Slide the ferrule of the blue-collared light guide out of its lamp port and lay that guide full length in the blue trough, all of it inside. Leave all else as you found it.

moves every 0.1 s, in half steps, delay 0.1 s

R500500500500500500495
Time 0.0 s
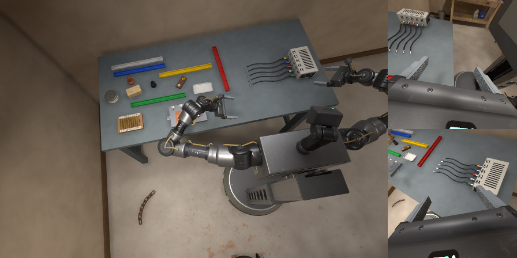C571 R660761415443566550566499575110e753736360 L543779376589544510508506401110e451771317

R499500502500502500500
R499502504499504502492
R497506510496510505500
R495508519495516506494
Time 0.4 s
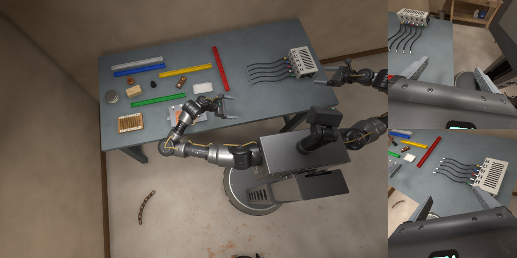C571 R660761416444565551568501573099e753736361 L543779376589544510508506401110e451771317

R493510525492522507500
R491512531490528510495
R490516535490532513500
R490516538490536513495
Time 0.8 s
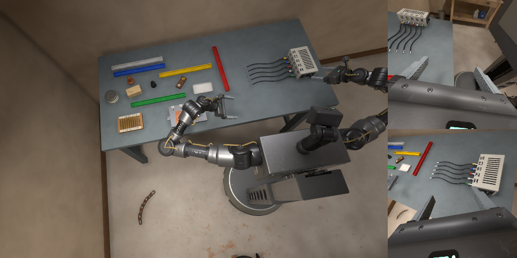C571 R658764423451565558582512556083e749735367 L543779376589544510508506401110e451771317

R490518538488536511500
R488518537488536511495
R487518536488534511500e465480541
R487516536488536511494e466466537
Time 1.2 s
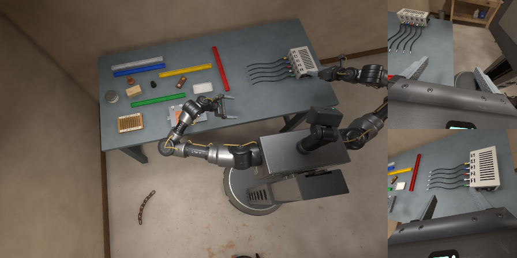C571 R656768431460567563592523533073e742733377 L543779376589544510508506401110e451771317

R488516537487536513500e459454532
R487518536488536511495e461458533
R487518536488536511500e455460533
R487518536488534511495e452458531
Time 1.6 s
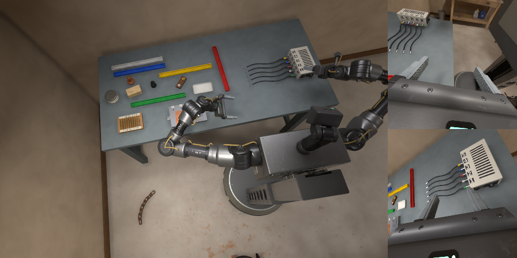C571 R653771437470569566594532510067e734724383 L543779376589544510508506401110e451771317

R487518536488534511500e451460530
R487518533488536511494e446458529
R485518532487536510500e442464531
R484516533487536510495e445470530
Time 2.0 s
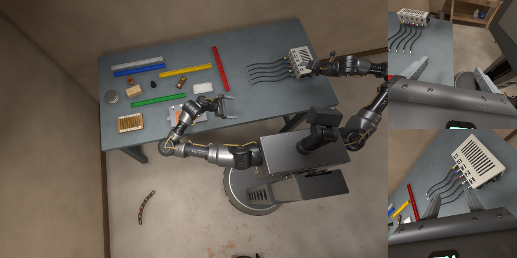C571 R651775444480573566590539483056e723716390 L543779376589544510508506401110e451771317

R484518533487536513500e442474528
R485518532488534511495e441468522
R485518532487534510500e440470521
R482516532487534510494
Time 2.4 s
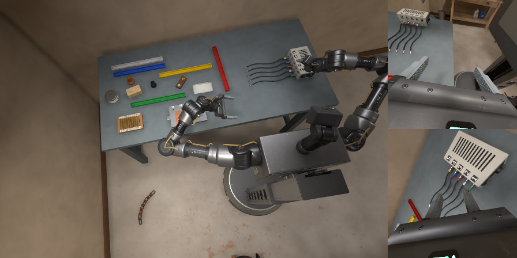C571 R647779451490578562580544458046e711710395 L543779376589544510508506401110e451771317

R481518531488536511500
R481520531488536511495e444498525
R482520529486534512500e443496521
R482518529486534512495e443500521
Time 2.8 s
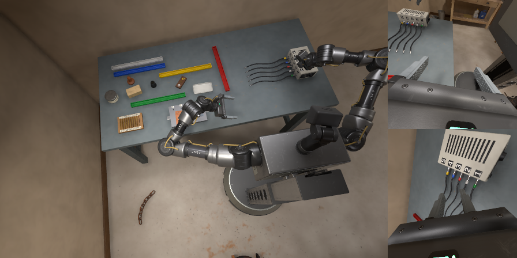C571 R643784459500584555560544433030e699709400 L543779376589544510508506401110e451771317

R479518529487536510500
R479518529487536510496
R478520528488534511500e441506517
R480520528488534511500
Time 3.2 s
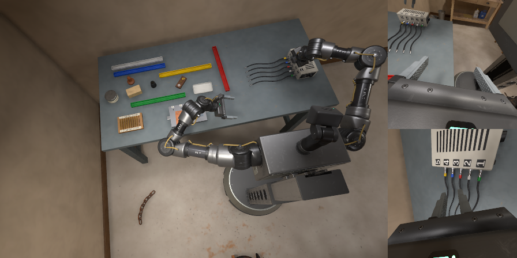C571 R639788465506589546538541417026e687711404 L543779376589544510508506401110e451771317

R483524530490530510500
R489534530491526508500e452522515
R498546532493520505500
R505554532495514503500
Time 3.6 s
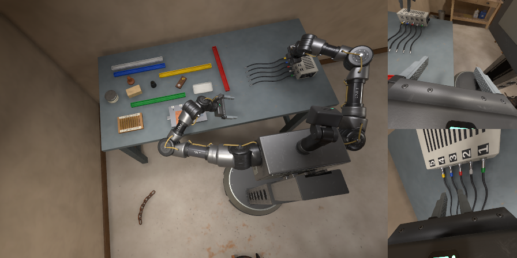C571 R637794470508592539521537410026e677715407 L543779376589544510508506401110e451771317

R510556529
R513552526499502502500
R511542519
R508528512
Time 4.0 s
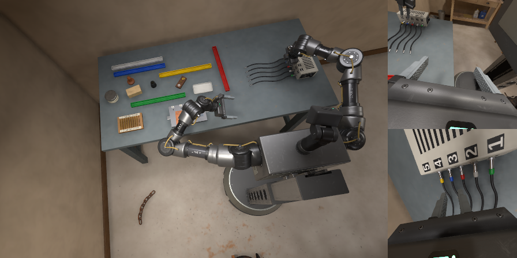C571 R639805475509592537518535408026e675723410 L543779376589544510508506401110e451771317

R505514507
hold
hold
R500502500
R505508504
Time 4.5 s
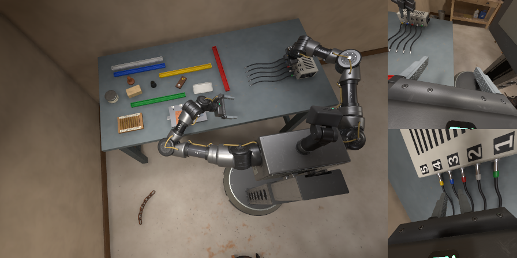C571 R639806476509592537518535408026e675725410 L543779376589544510508506401110e451771317

R512518507
R522532515
R529544521
R528546522
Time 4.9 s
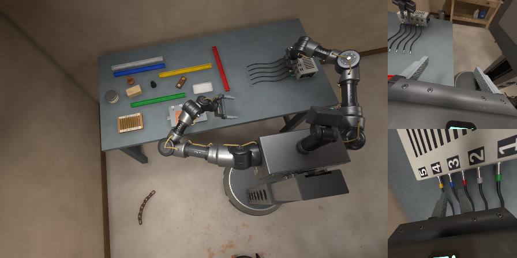C571 R642811478509592537518535408026e676729411 L543779376589544510508506401110e451771317

R522544520
R512532514
R505524509
R501512506
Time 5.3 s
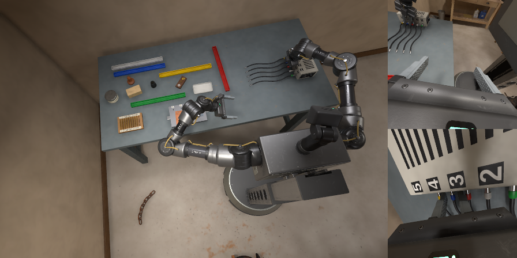C571 R646819482509592537518535408026e676735412 L543779376589544510508506401110e451771317

R500508503
hold
hold
R500498500500500500474
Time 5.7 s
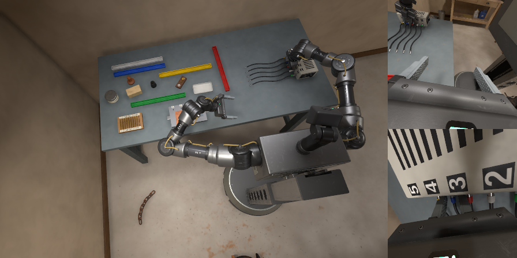C571 R646821483509592537518535408026e676736412 L543779376589544510508506401110e451771317

hold
hold
hold
hold
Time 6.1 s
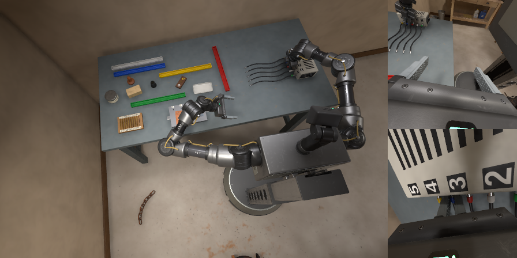C571 R646821483509592537518535408010e676736412 L543779376589544510508506401110e451771317

hold
R497500500
R493500499
R485500496
R475500496
R465498493e477492500
R461496492
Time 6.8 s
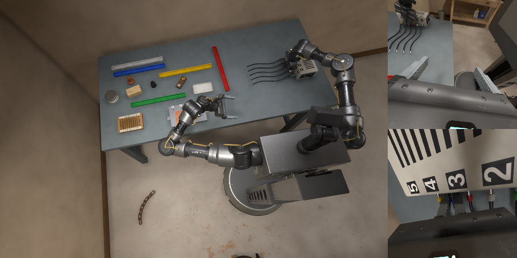C571 R643821482509592537518535408010e673735412 L543779376589544510508506401110e451771317

R465488493
R472480493503500500500
R477460494504500498500
R479440494505500497500
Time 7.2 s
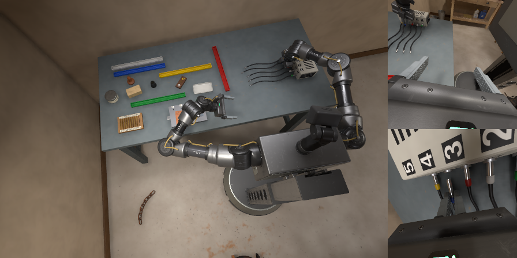C571 R636817481509592539518537409010e669732412 L543779376589544510508506401110e451771317

R480420497505500494500
R481410495506500492500
R477406494508500493500
R472408493508500493500
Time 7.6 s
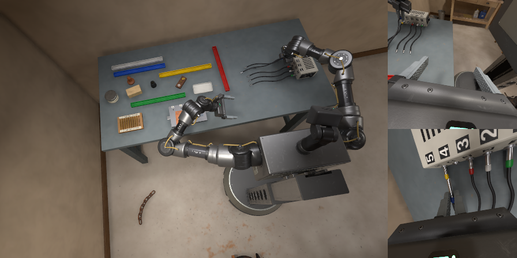C571 R632799480513589543520540411010e666722410 L543779376589544510508506401110e451771317

R467408494508500493500
R464410494508500493500e456446475
R461412492507500495500e451444471
R461412492507498495500e448442466
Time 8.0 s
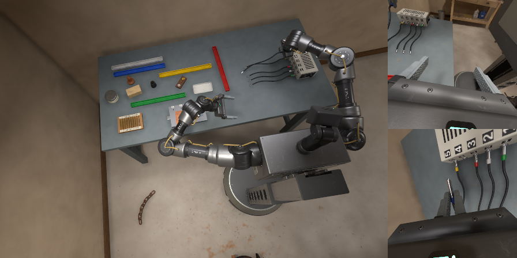C571 R626783479516586548522544413010e657711405 L543779376589544510508506401110e451771317

R466418491507498495500e454450468
R472422490507500495500
R480430487505500497500
R487438484504500498500e485456468
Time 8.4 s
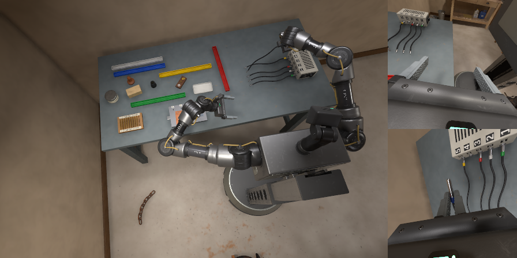C571 R619766477519584551524547415010e649702399 L543779376589544510508506401110e451771317

R498448480503500500500e497456472
R503450477503500500500
R507454475
R509458476502500501500e516462477
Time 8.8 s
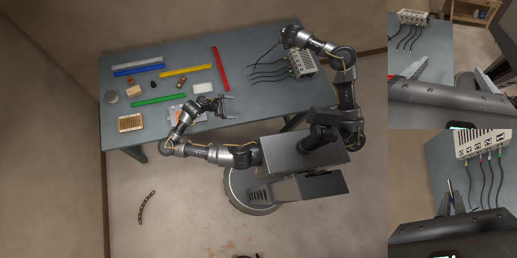C571 R618755473519582553525549416010e649694394 L543779376589544510508506401110e451771317

R510460477502500501500e514460473
R507462478e514466473
R506466479502500501500e511474480
R505472484
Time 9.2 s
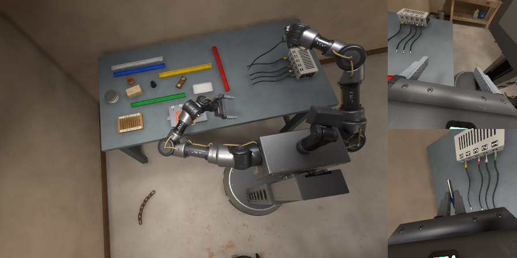C571 R620746468518582555524550417010e652687389 L543779376589544510508506401110e451771317

R506480489
R505486494
R502492497
hold
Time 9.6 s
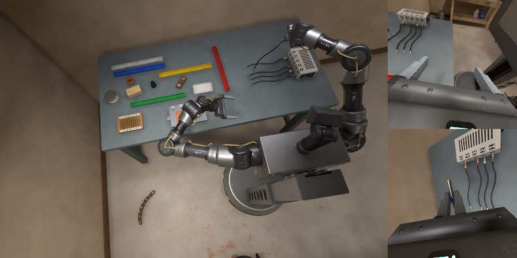C571 R621743466518582555524550417010e653685387 L543779376589544510508506401110e451771317

hold
hold
hold
hold
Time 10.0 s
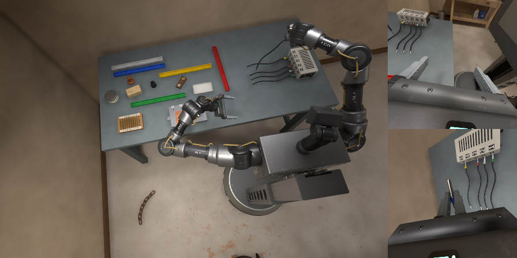C571 R621743466518582555524550417010e653685387 L543779376589544510508506401110e451771317

hold
hold
hold
hold
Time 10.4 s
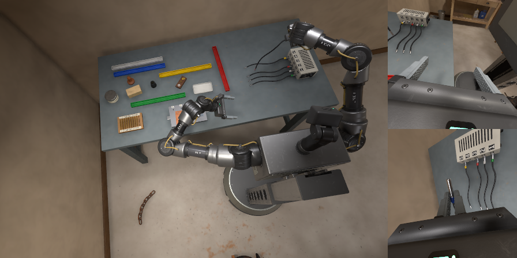C571 R621743466518582555524550417010e653685387 L543779376589544510508506401110e451771317

hold
hold
hold
hold
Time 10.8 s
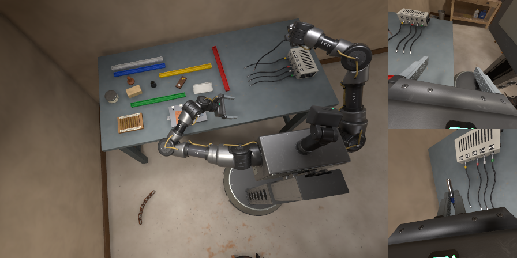C571 R621743466518582555524550417010e653685387 L543779376589544510508506401110e451771317

hold
hold
hold
hold
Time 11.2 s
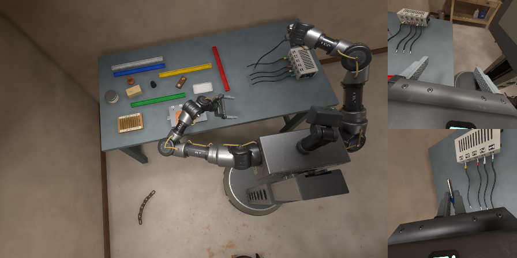C571 R621743466518582555524550417010e653685387 L543779376589544510508506401110e451771317

hold
hold
B500500503
B500500508
B499500516
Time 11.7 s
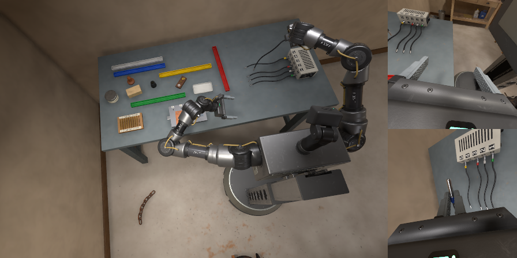C571 R620743466518582555525550417010e653685388 L542779375589544511509506401110e450771315

R498500499501500498500 B499500523
R497498498 B499500530
R497498498 B499500536
R498500499 L498500499 B498500542
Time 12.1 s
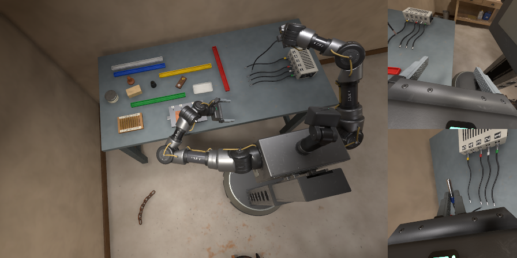C571 R605743466514581557532550420010e644685390 L536779369588544518517506402110e449771302

R498500499 B498500548
B498500553
B498500559
L498500499 B498500564
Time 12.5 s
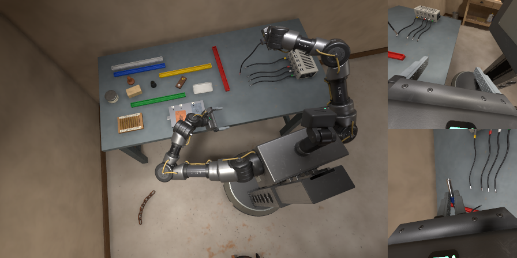C571 R575743462504581558545550426010e629685394 L523779355583544533534506406110e449771277

B497500569
B497500573
R500498497 B497500576
R500498497500498500500 B497500579
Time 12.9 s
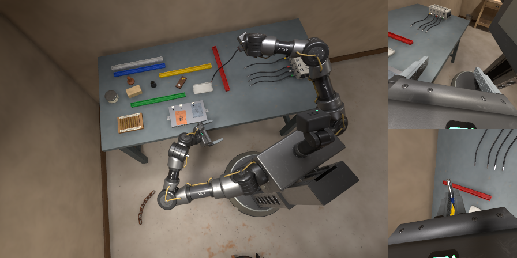C571 R544743452493581558558550436010e607685395 L513779337576544548551506414110e456771243

B497500583
B497500584
B497500587
B497500588
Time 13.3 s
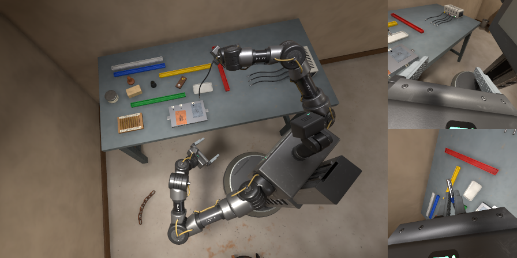C571 R507743430479581554573550453010e582685390 L505779311562544565570506429110e472771206

B497500589
R500500500 B496500589
B496500589
R501498498 B496500587
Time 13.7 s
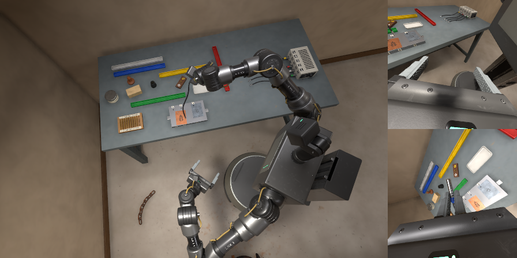C571 R475743398466581547582550473010e558685379 L503779283543544579586506449110e499771173

B497500587
R502498501499500502500 B497500584
B497500582
B497500578
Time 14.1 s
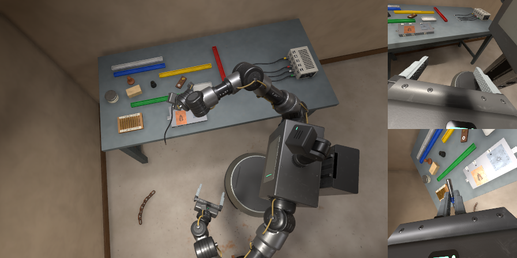C571 R451743357454581536586550496010e539685364 L510779253520544587596506474110e531771149

B497500575
B497500572
B497500567
B498500561
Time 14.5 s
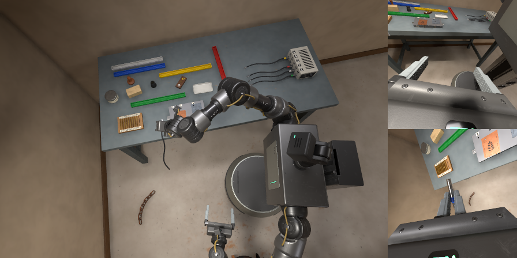C571 R441743322448581526585550513010e525685346 L520779233502544590600506495110e562771135

R500500503 B498500556
B498500550
R500500503 B498500544
B498500539
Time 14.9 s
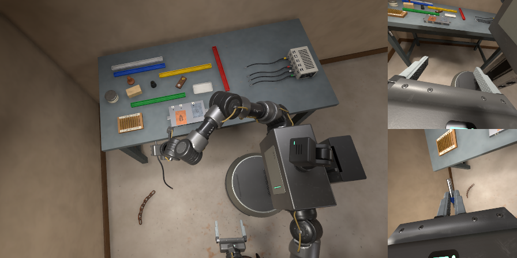C571 R439743300445581519583550524010e518685333 L528779222491544589600506507110e587771129

R500500503 B498500532
R500500503 B499500526
R500500503 B499500519
L498500503 B500500512
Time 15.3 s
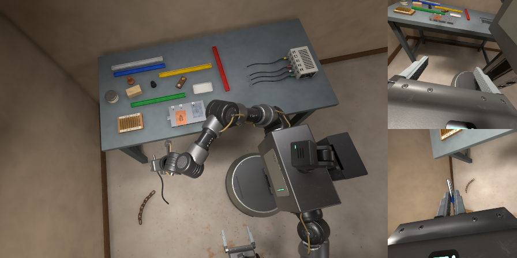C571 R439743287444581514581551531010e515685325 L534779215484544588599506515110e600771128

R499500504 B500500505
B503500500
B509500495
B518500490
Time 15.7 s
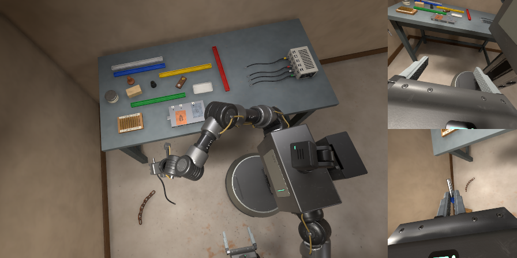C571 R438743286443581514580551531010e513685325 L533779215483544588599506516110e599771127

B526500485
B533499482
B540499478
R498502503500502500500 L498500503 B546499476
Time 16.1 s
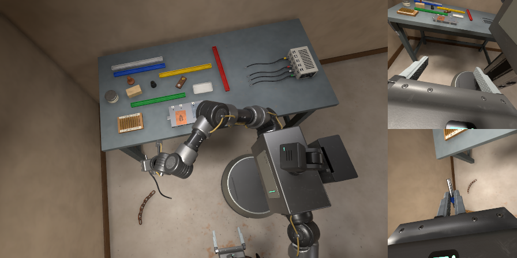C571 R425743291444581517582551527010e502685327 L517779216487544589599506511110e578771125

B552499474
B558498470
B563498468
B566498467
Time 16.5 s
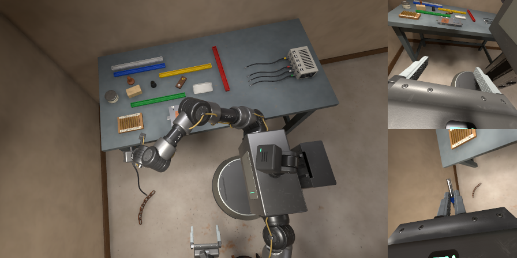C571 R403743303446581522584551520010e483685331 L488779220495544590600506503110e542771124

R500500503 B570498466
R502498501 B573498464
B575497463
B575497462
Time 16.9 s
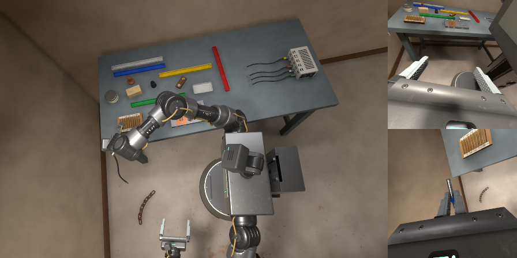C571 R376743319448581527586551511010e459685339 L452779227504544590600506492110e496771127

B575497463
B574498465
B572498465
B569498466
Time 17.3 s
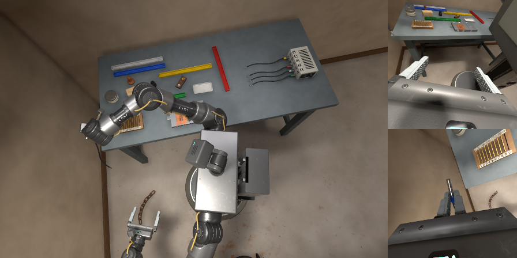C571 R348743341452581533586551501010e435685349 L412779241515544588598506481110e450771135

B566498466
B561498470
B557498472
B552498475
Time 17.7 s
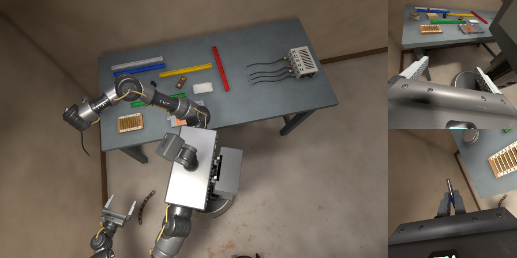C571 R331743358455581537586550494010e416685361 L387779253522544587596506473110e410771146

B545499478
B538499482
R505496497 B532499485
L504498498 B524499488
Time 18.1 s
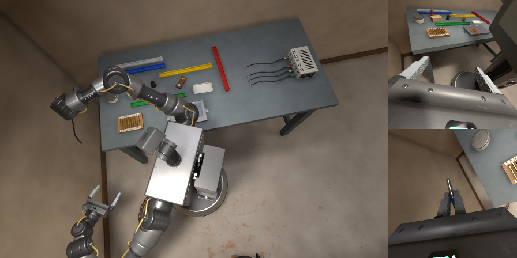C571 R319743371457581539586550489010e404685369 L369779263527544586594506467110e386771155

B516499493
B508499497
hold
R504496498
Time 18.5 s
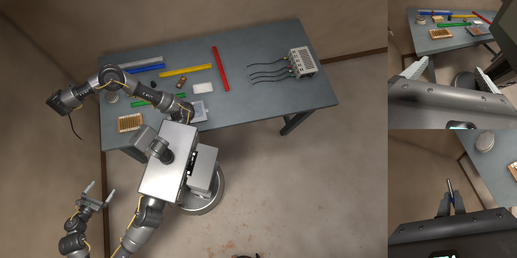C571 R316743374458581540585550488010e401685370 L365779265528544585594506466110e380771157

hold
hold
B500500500
hold
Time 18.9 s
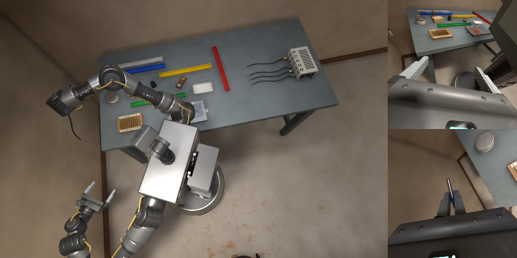C571 R316743374458581540585551488010e401685370 L365779265528544585594506466110e380771157

hold
hold
hold
hold
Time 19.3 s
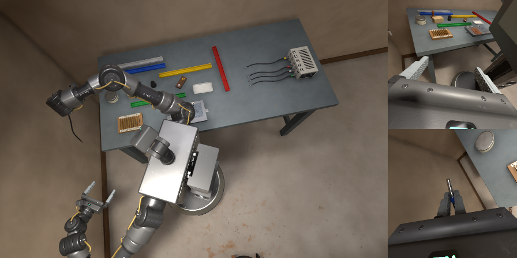C571 R316743374458581540585551488010e401685370 L365779265528544585594506466110e380771157

hold
hold
hold
R502498504501498498500
R501498508503496500500
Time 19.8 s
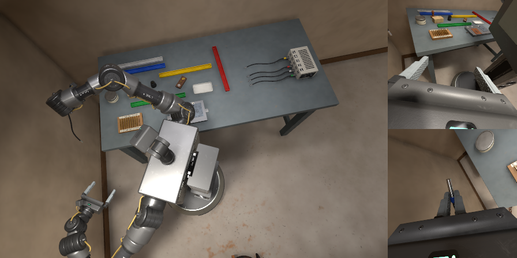C571 R316743374458581540586550488010e401685370 L365779265528544585594506466110e380771157

R503500515504496498500
R503500518504494498500
R505500522507490498500
R506498528508488496500
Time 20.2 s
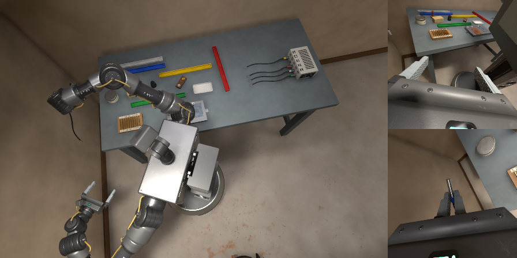C571 R317743378456580541587549496010e402684373 L365779265528544585594506466110e380771157

R510500539511486493500
R509498546513484493500
R511500550515482491500
R513498551515480491500
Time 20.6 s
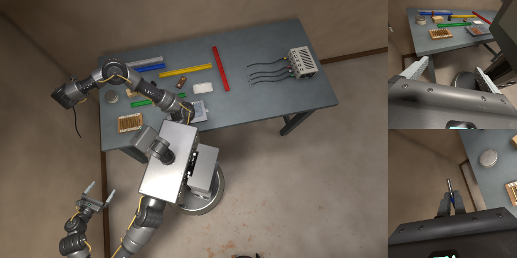C571 R318743386456579543589545508010e405683379 L365779265528544585594506466110e380771157

R514498552515478491500
R514498552517478491500
R518500555516478490500e526490531
R519500556516478490500
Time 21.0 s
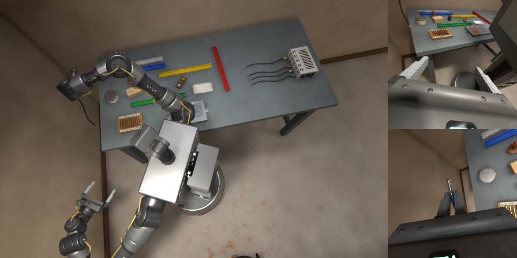C571 R321743397455577545589536527010e410681386 L365779265528544585594506466110e380771157

R520498555516476490500
R522498559517476488500e523506552
R524498560518476487500
R525500561517474485500
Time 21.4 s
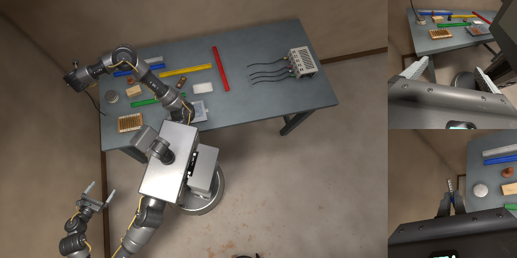C571 R326743409453575546585524546010e415682396 L365779265528544585594506466110e380771157

R528500561517474485500e533510555
R531498561517472485500e533514557
R533500562518472484500
R534500563518472484500
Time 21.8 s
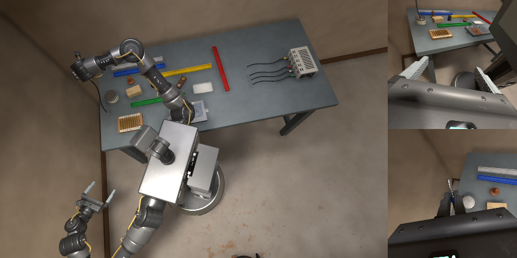C571 R332743421452575546576509564010e422683406 L365779265528544585594506466110e380771157

R537500563517472482500e540514550
R537498560517472482500e538518551
R539500560518472481500
R541502558518472481500e540514542
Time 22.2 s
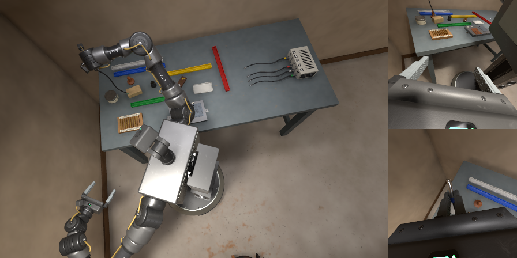C571 R339743434453575546561491578010e431686416 L365779265528544585594506466110e380771157

R543502555515472481500e541522545
R542500554513472480500
R543500555513472480500
R546500552513472480500
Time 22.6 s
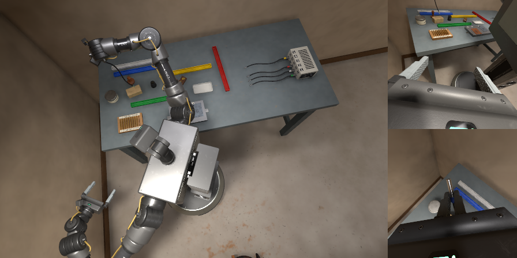C571 R348743445454577544542475587010e439689424 L365779265528544585594506466110e380771157

R547500550513474480500
R547500547513474480500e538520530
R546502545513474480500
R548506546511474480500
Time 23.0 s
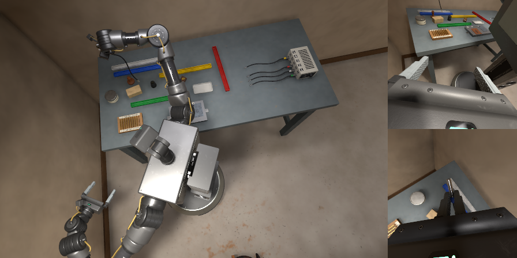C571 R357743455457579543520462590010e448693430 L365779265528544585594506466110e380771157

R546512542511476480500
R543518536509478482500
R538526530507480485500
R534532527506484487500
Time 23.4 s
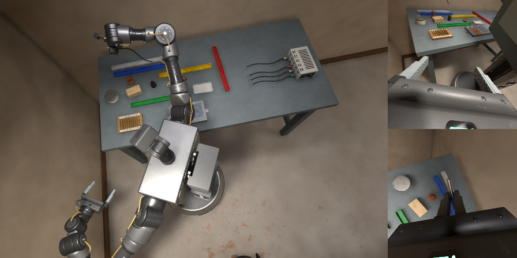C571 R367748464460582541499455589010e454696434 L365779265528544585594506466110e380771157

R528532520505488491500
R522530515503492492500e514532521
R514522508501494496500
R508516506
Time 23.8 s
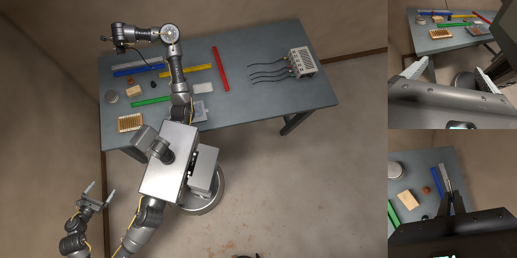C571 R371754467461583540491453588010e457702438 L365779265528544585594506466110e380771157

R503506502501498498500
R503502500
hold
hold
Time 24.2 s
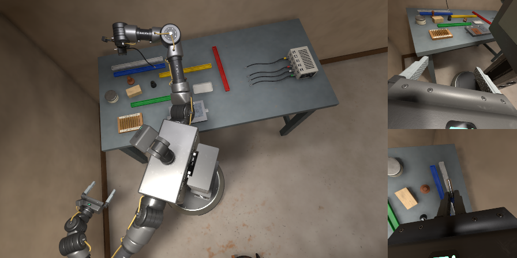C571 R371754467462583540491453588010e458702438 L365779265528544585594506466110e380771157

hold
hold
hold
hold
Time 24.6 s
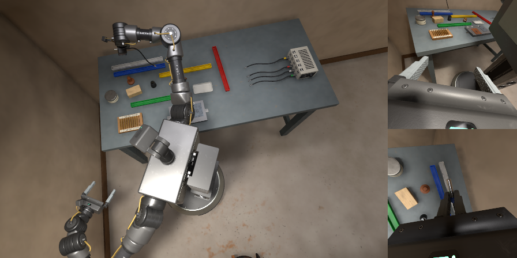C571 R371754467461583540491453588010e458702438 L365779265528544585594506466110e380771157

hold
hold
hold
hold
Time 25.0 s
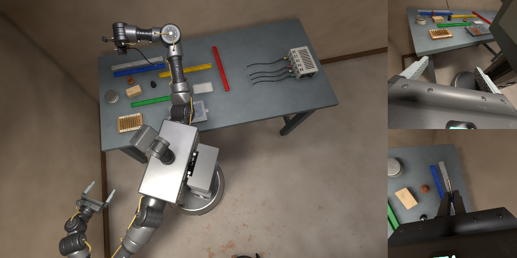C571 R371754467461583540491453588010e458702438 L365779265528544585594506466110e380771157

hold
hold
hold
hold
R500502503
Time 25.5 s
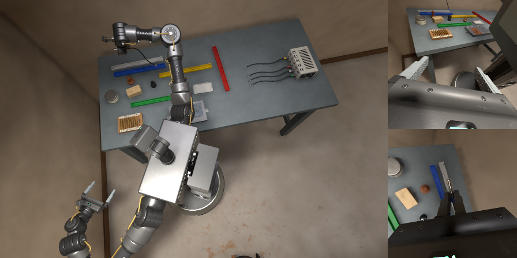C571 R371754467461583540491453588010e458702438 L365779265528544585594506466110e380771157

R501504508
R502508517
R503510522500502500500
R503512525
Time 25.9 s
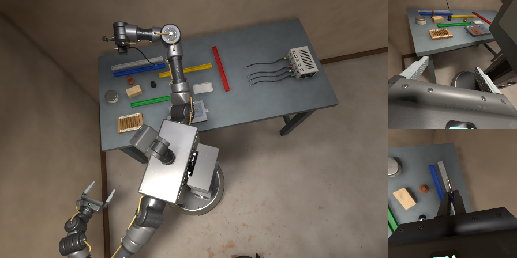C571 R372756470462583540491453588010e458704439 L365779265528544585594506466110e380771157

R501512524
R501510518
R500506513
hold
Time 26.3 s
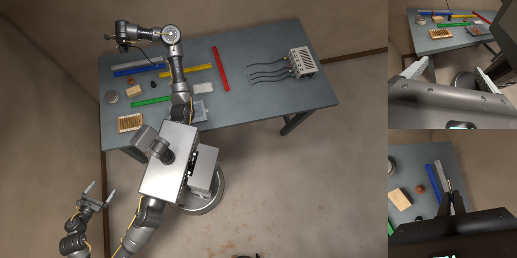C571 R372758474462583541491453588010e458705440 L365779265528544585594506466110e380771157

R502500501
hold
hold
hold
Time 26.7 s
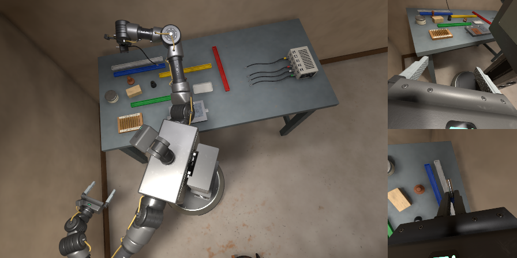C571 R372758474462583541491453588010e458706440 L365779265528544585594506466110e380771157

hold
hold
hold
hold
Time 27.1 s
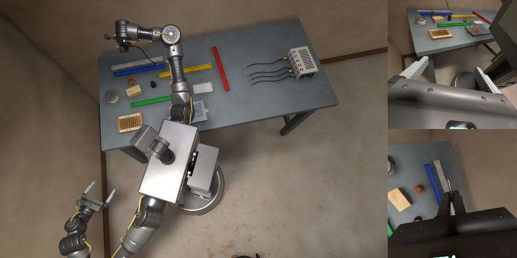C571 R372758474462583541491453588010e458706440 L365779265528544585594506466110e380771157

hold
hold
hold
hold
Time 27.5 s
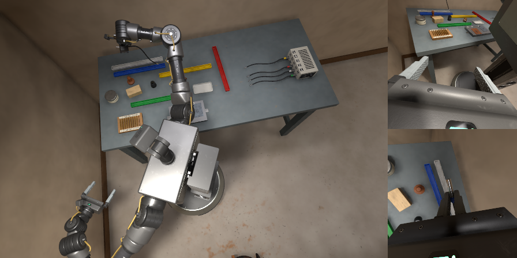C571 R372758474462583541491453588010e458706440 L365779265528544585594506466110e380771157

hold
hold
hold
hold
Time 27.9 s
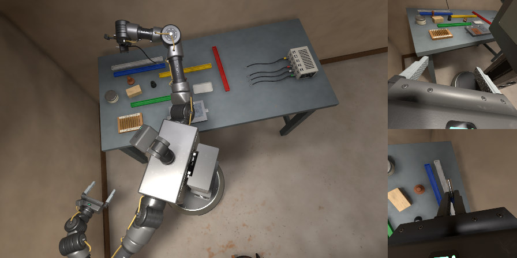C571 R372758474462583541491453588010e458706440 L365779265528544585594506466110e380771157

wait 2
R499502502
R498508503
R496516505
R495524503
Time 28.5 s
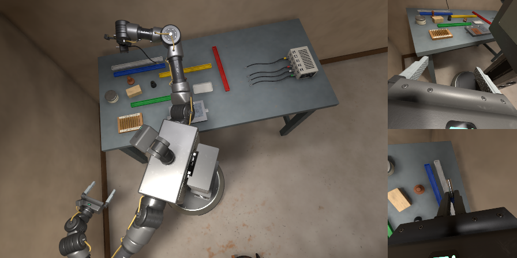C571 R372759474462583541491453588010e458706440 L365779265528544585594506466110e380771157

R496532502e496528512
R496538502e495538516
R493544499
R486544499500500497500
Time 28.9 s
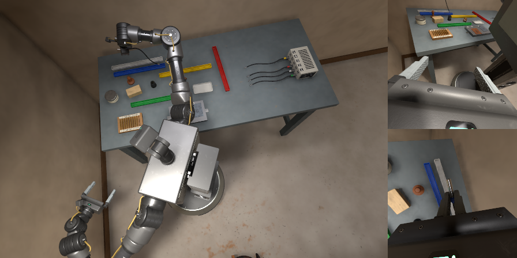C571 R371766475462583541491453588010e456712443 L365779265528544585594506466110e380771157

R475546496498500496500
R465548493498500493500
R458554492498500493500e445520495
R453558491495500493500
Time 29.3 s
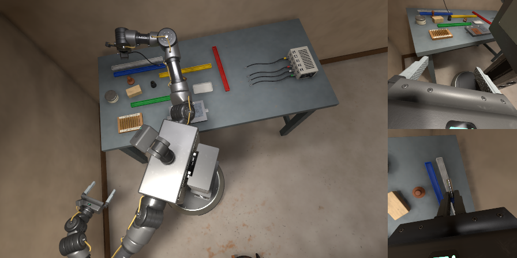C571 R365776474465585540490454588010e447715442 L365779265528544585594506466110e380771157

R455564492493500492500
R456566491492500491500e435534489
R459568490491500493500
R461570492491500493500
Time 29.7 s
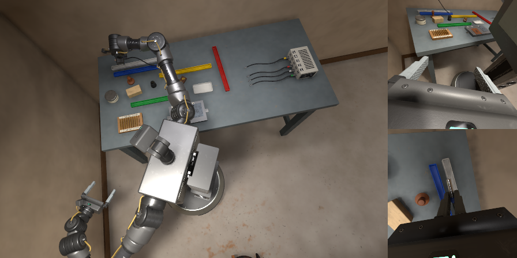C571 R356789472471589535487460591010e434722440 L365779265528544585594506466110e380771157

R464568494491500493500
R469566493488500493500
R477562494486500492500
R483558496486500492500
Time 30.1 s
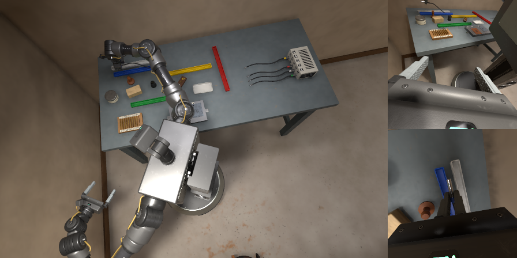C571 R349804471476593528486468594010e422728435 L365779265528544585594506466110e380771157

R485554496489500494500
R490548497491500495500
R494536498492500497500
R496526499494500498500
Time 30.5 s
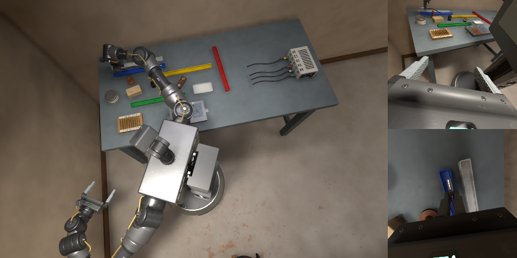C571 R346815470481596520484477596010e414735432 L365779265528544585594506466110e380771157

R497518500
R498512499497500500500
hold
R500500500
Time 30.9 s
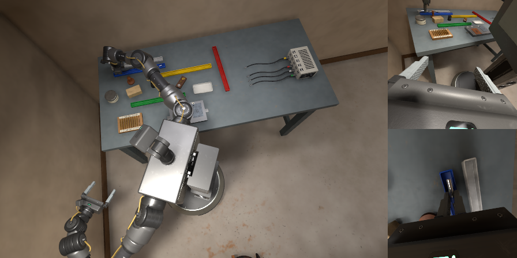C571 R345818470481597518484479596010e413737431 L365779265528544585594506466110e380771157

hold
hold
R500500500500504500500
R501500498500508500500
R501498498500510500500
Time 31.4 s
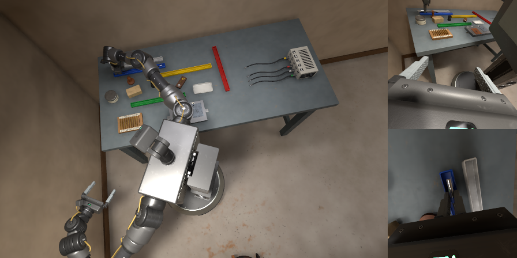C571 R345818470481597518487479597010e412737431 L365779265528544585594506466110e380771157

R502498497500508500500
R501500498500506500500
R500500500
hold
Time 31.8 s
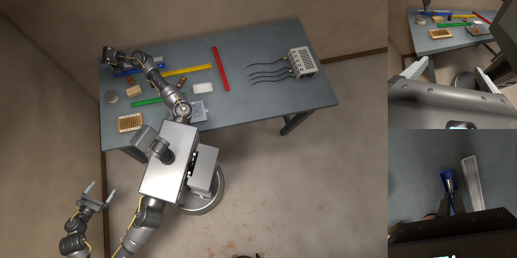C571 R345818470482597519491479597010e412737431 L365779265528544585594506466110e380771157

hold
hold
R500500500500500500510
R500500500500500500509
hold
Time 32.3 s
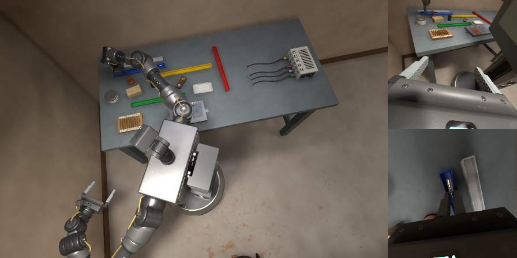C571 R345818470482597519491479597019e412737430 L365779265528544585594506466110e380771157

hold
hold
hold
R500496500
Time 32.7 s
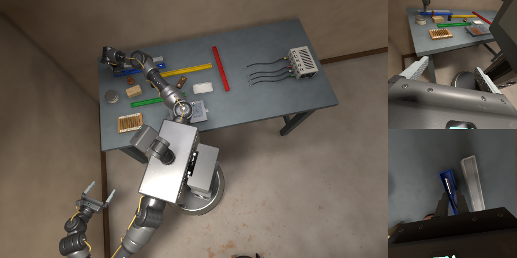C571 R345818470482597519491479597019e412737430 L365779265528544585594506466110e380771157

R500488500
R501472498502500501518
R505456497
R511438493506498502540
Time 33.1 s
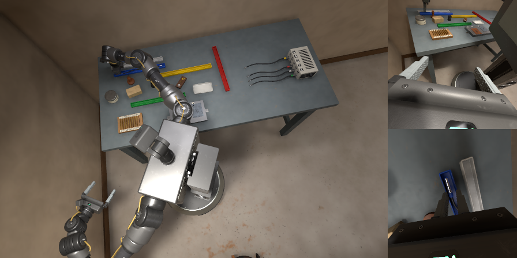C571 R346813470482596520491479597020e414734431 L365779265528544585594506466110e380771157

R516424487511496506540
R523412480517494511540
R533408475520494513531
R536412475523494513500
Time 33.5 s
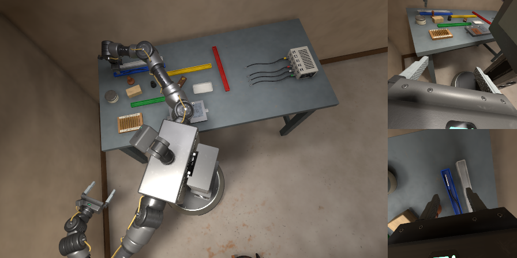C571 R350796466474592529489467594078e427724437 L365779265528544585594506466110e380771157

R532424477520494511500
R522440482515496510500e544470509
R513462487511498506500
R508478493506498502500
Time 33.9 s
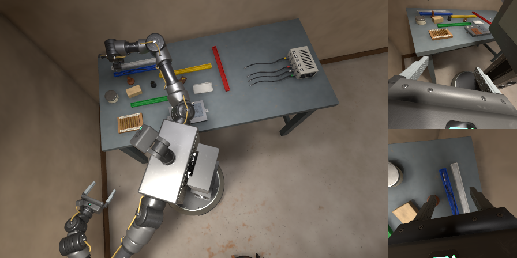C571 R355783462467586539489455589080e438718440 L365779265528544585594506466110e380771157

hold
R500498500
hold
hold
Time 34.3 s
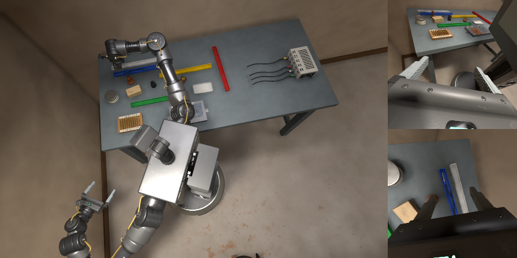C571 R356782462466586539489455588080e438717440 L365779265528544585594506466110e380771157

hold
hold
hold
hold
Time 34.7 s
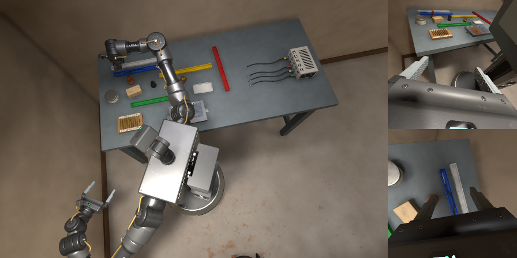C571 R356782462467586539489455589080e438717440 L365779265528544585594506466110e380771157

hold
hold
hold
hold
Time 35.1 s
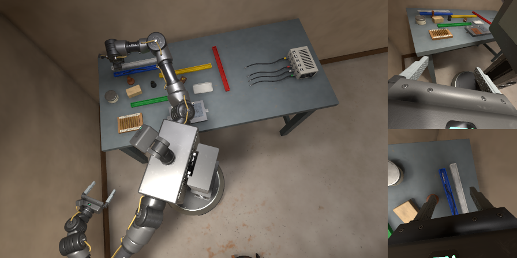C571 R356782462467586539489455589080e438717440 L365779265528544585594506466110e380771157

done
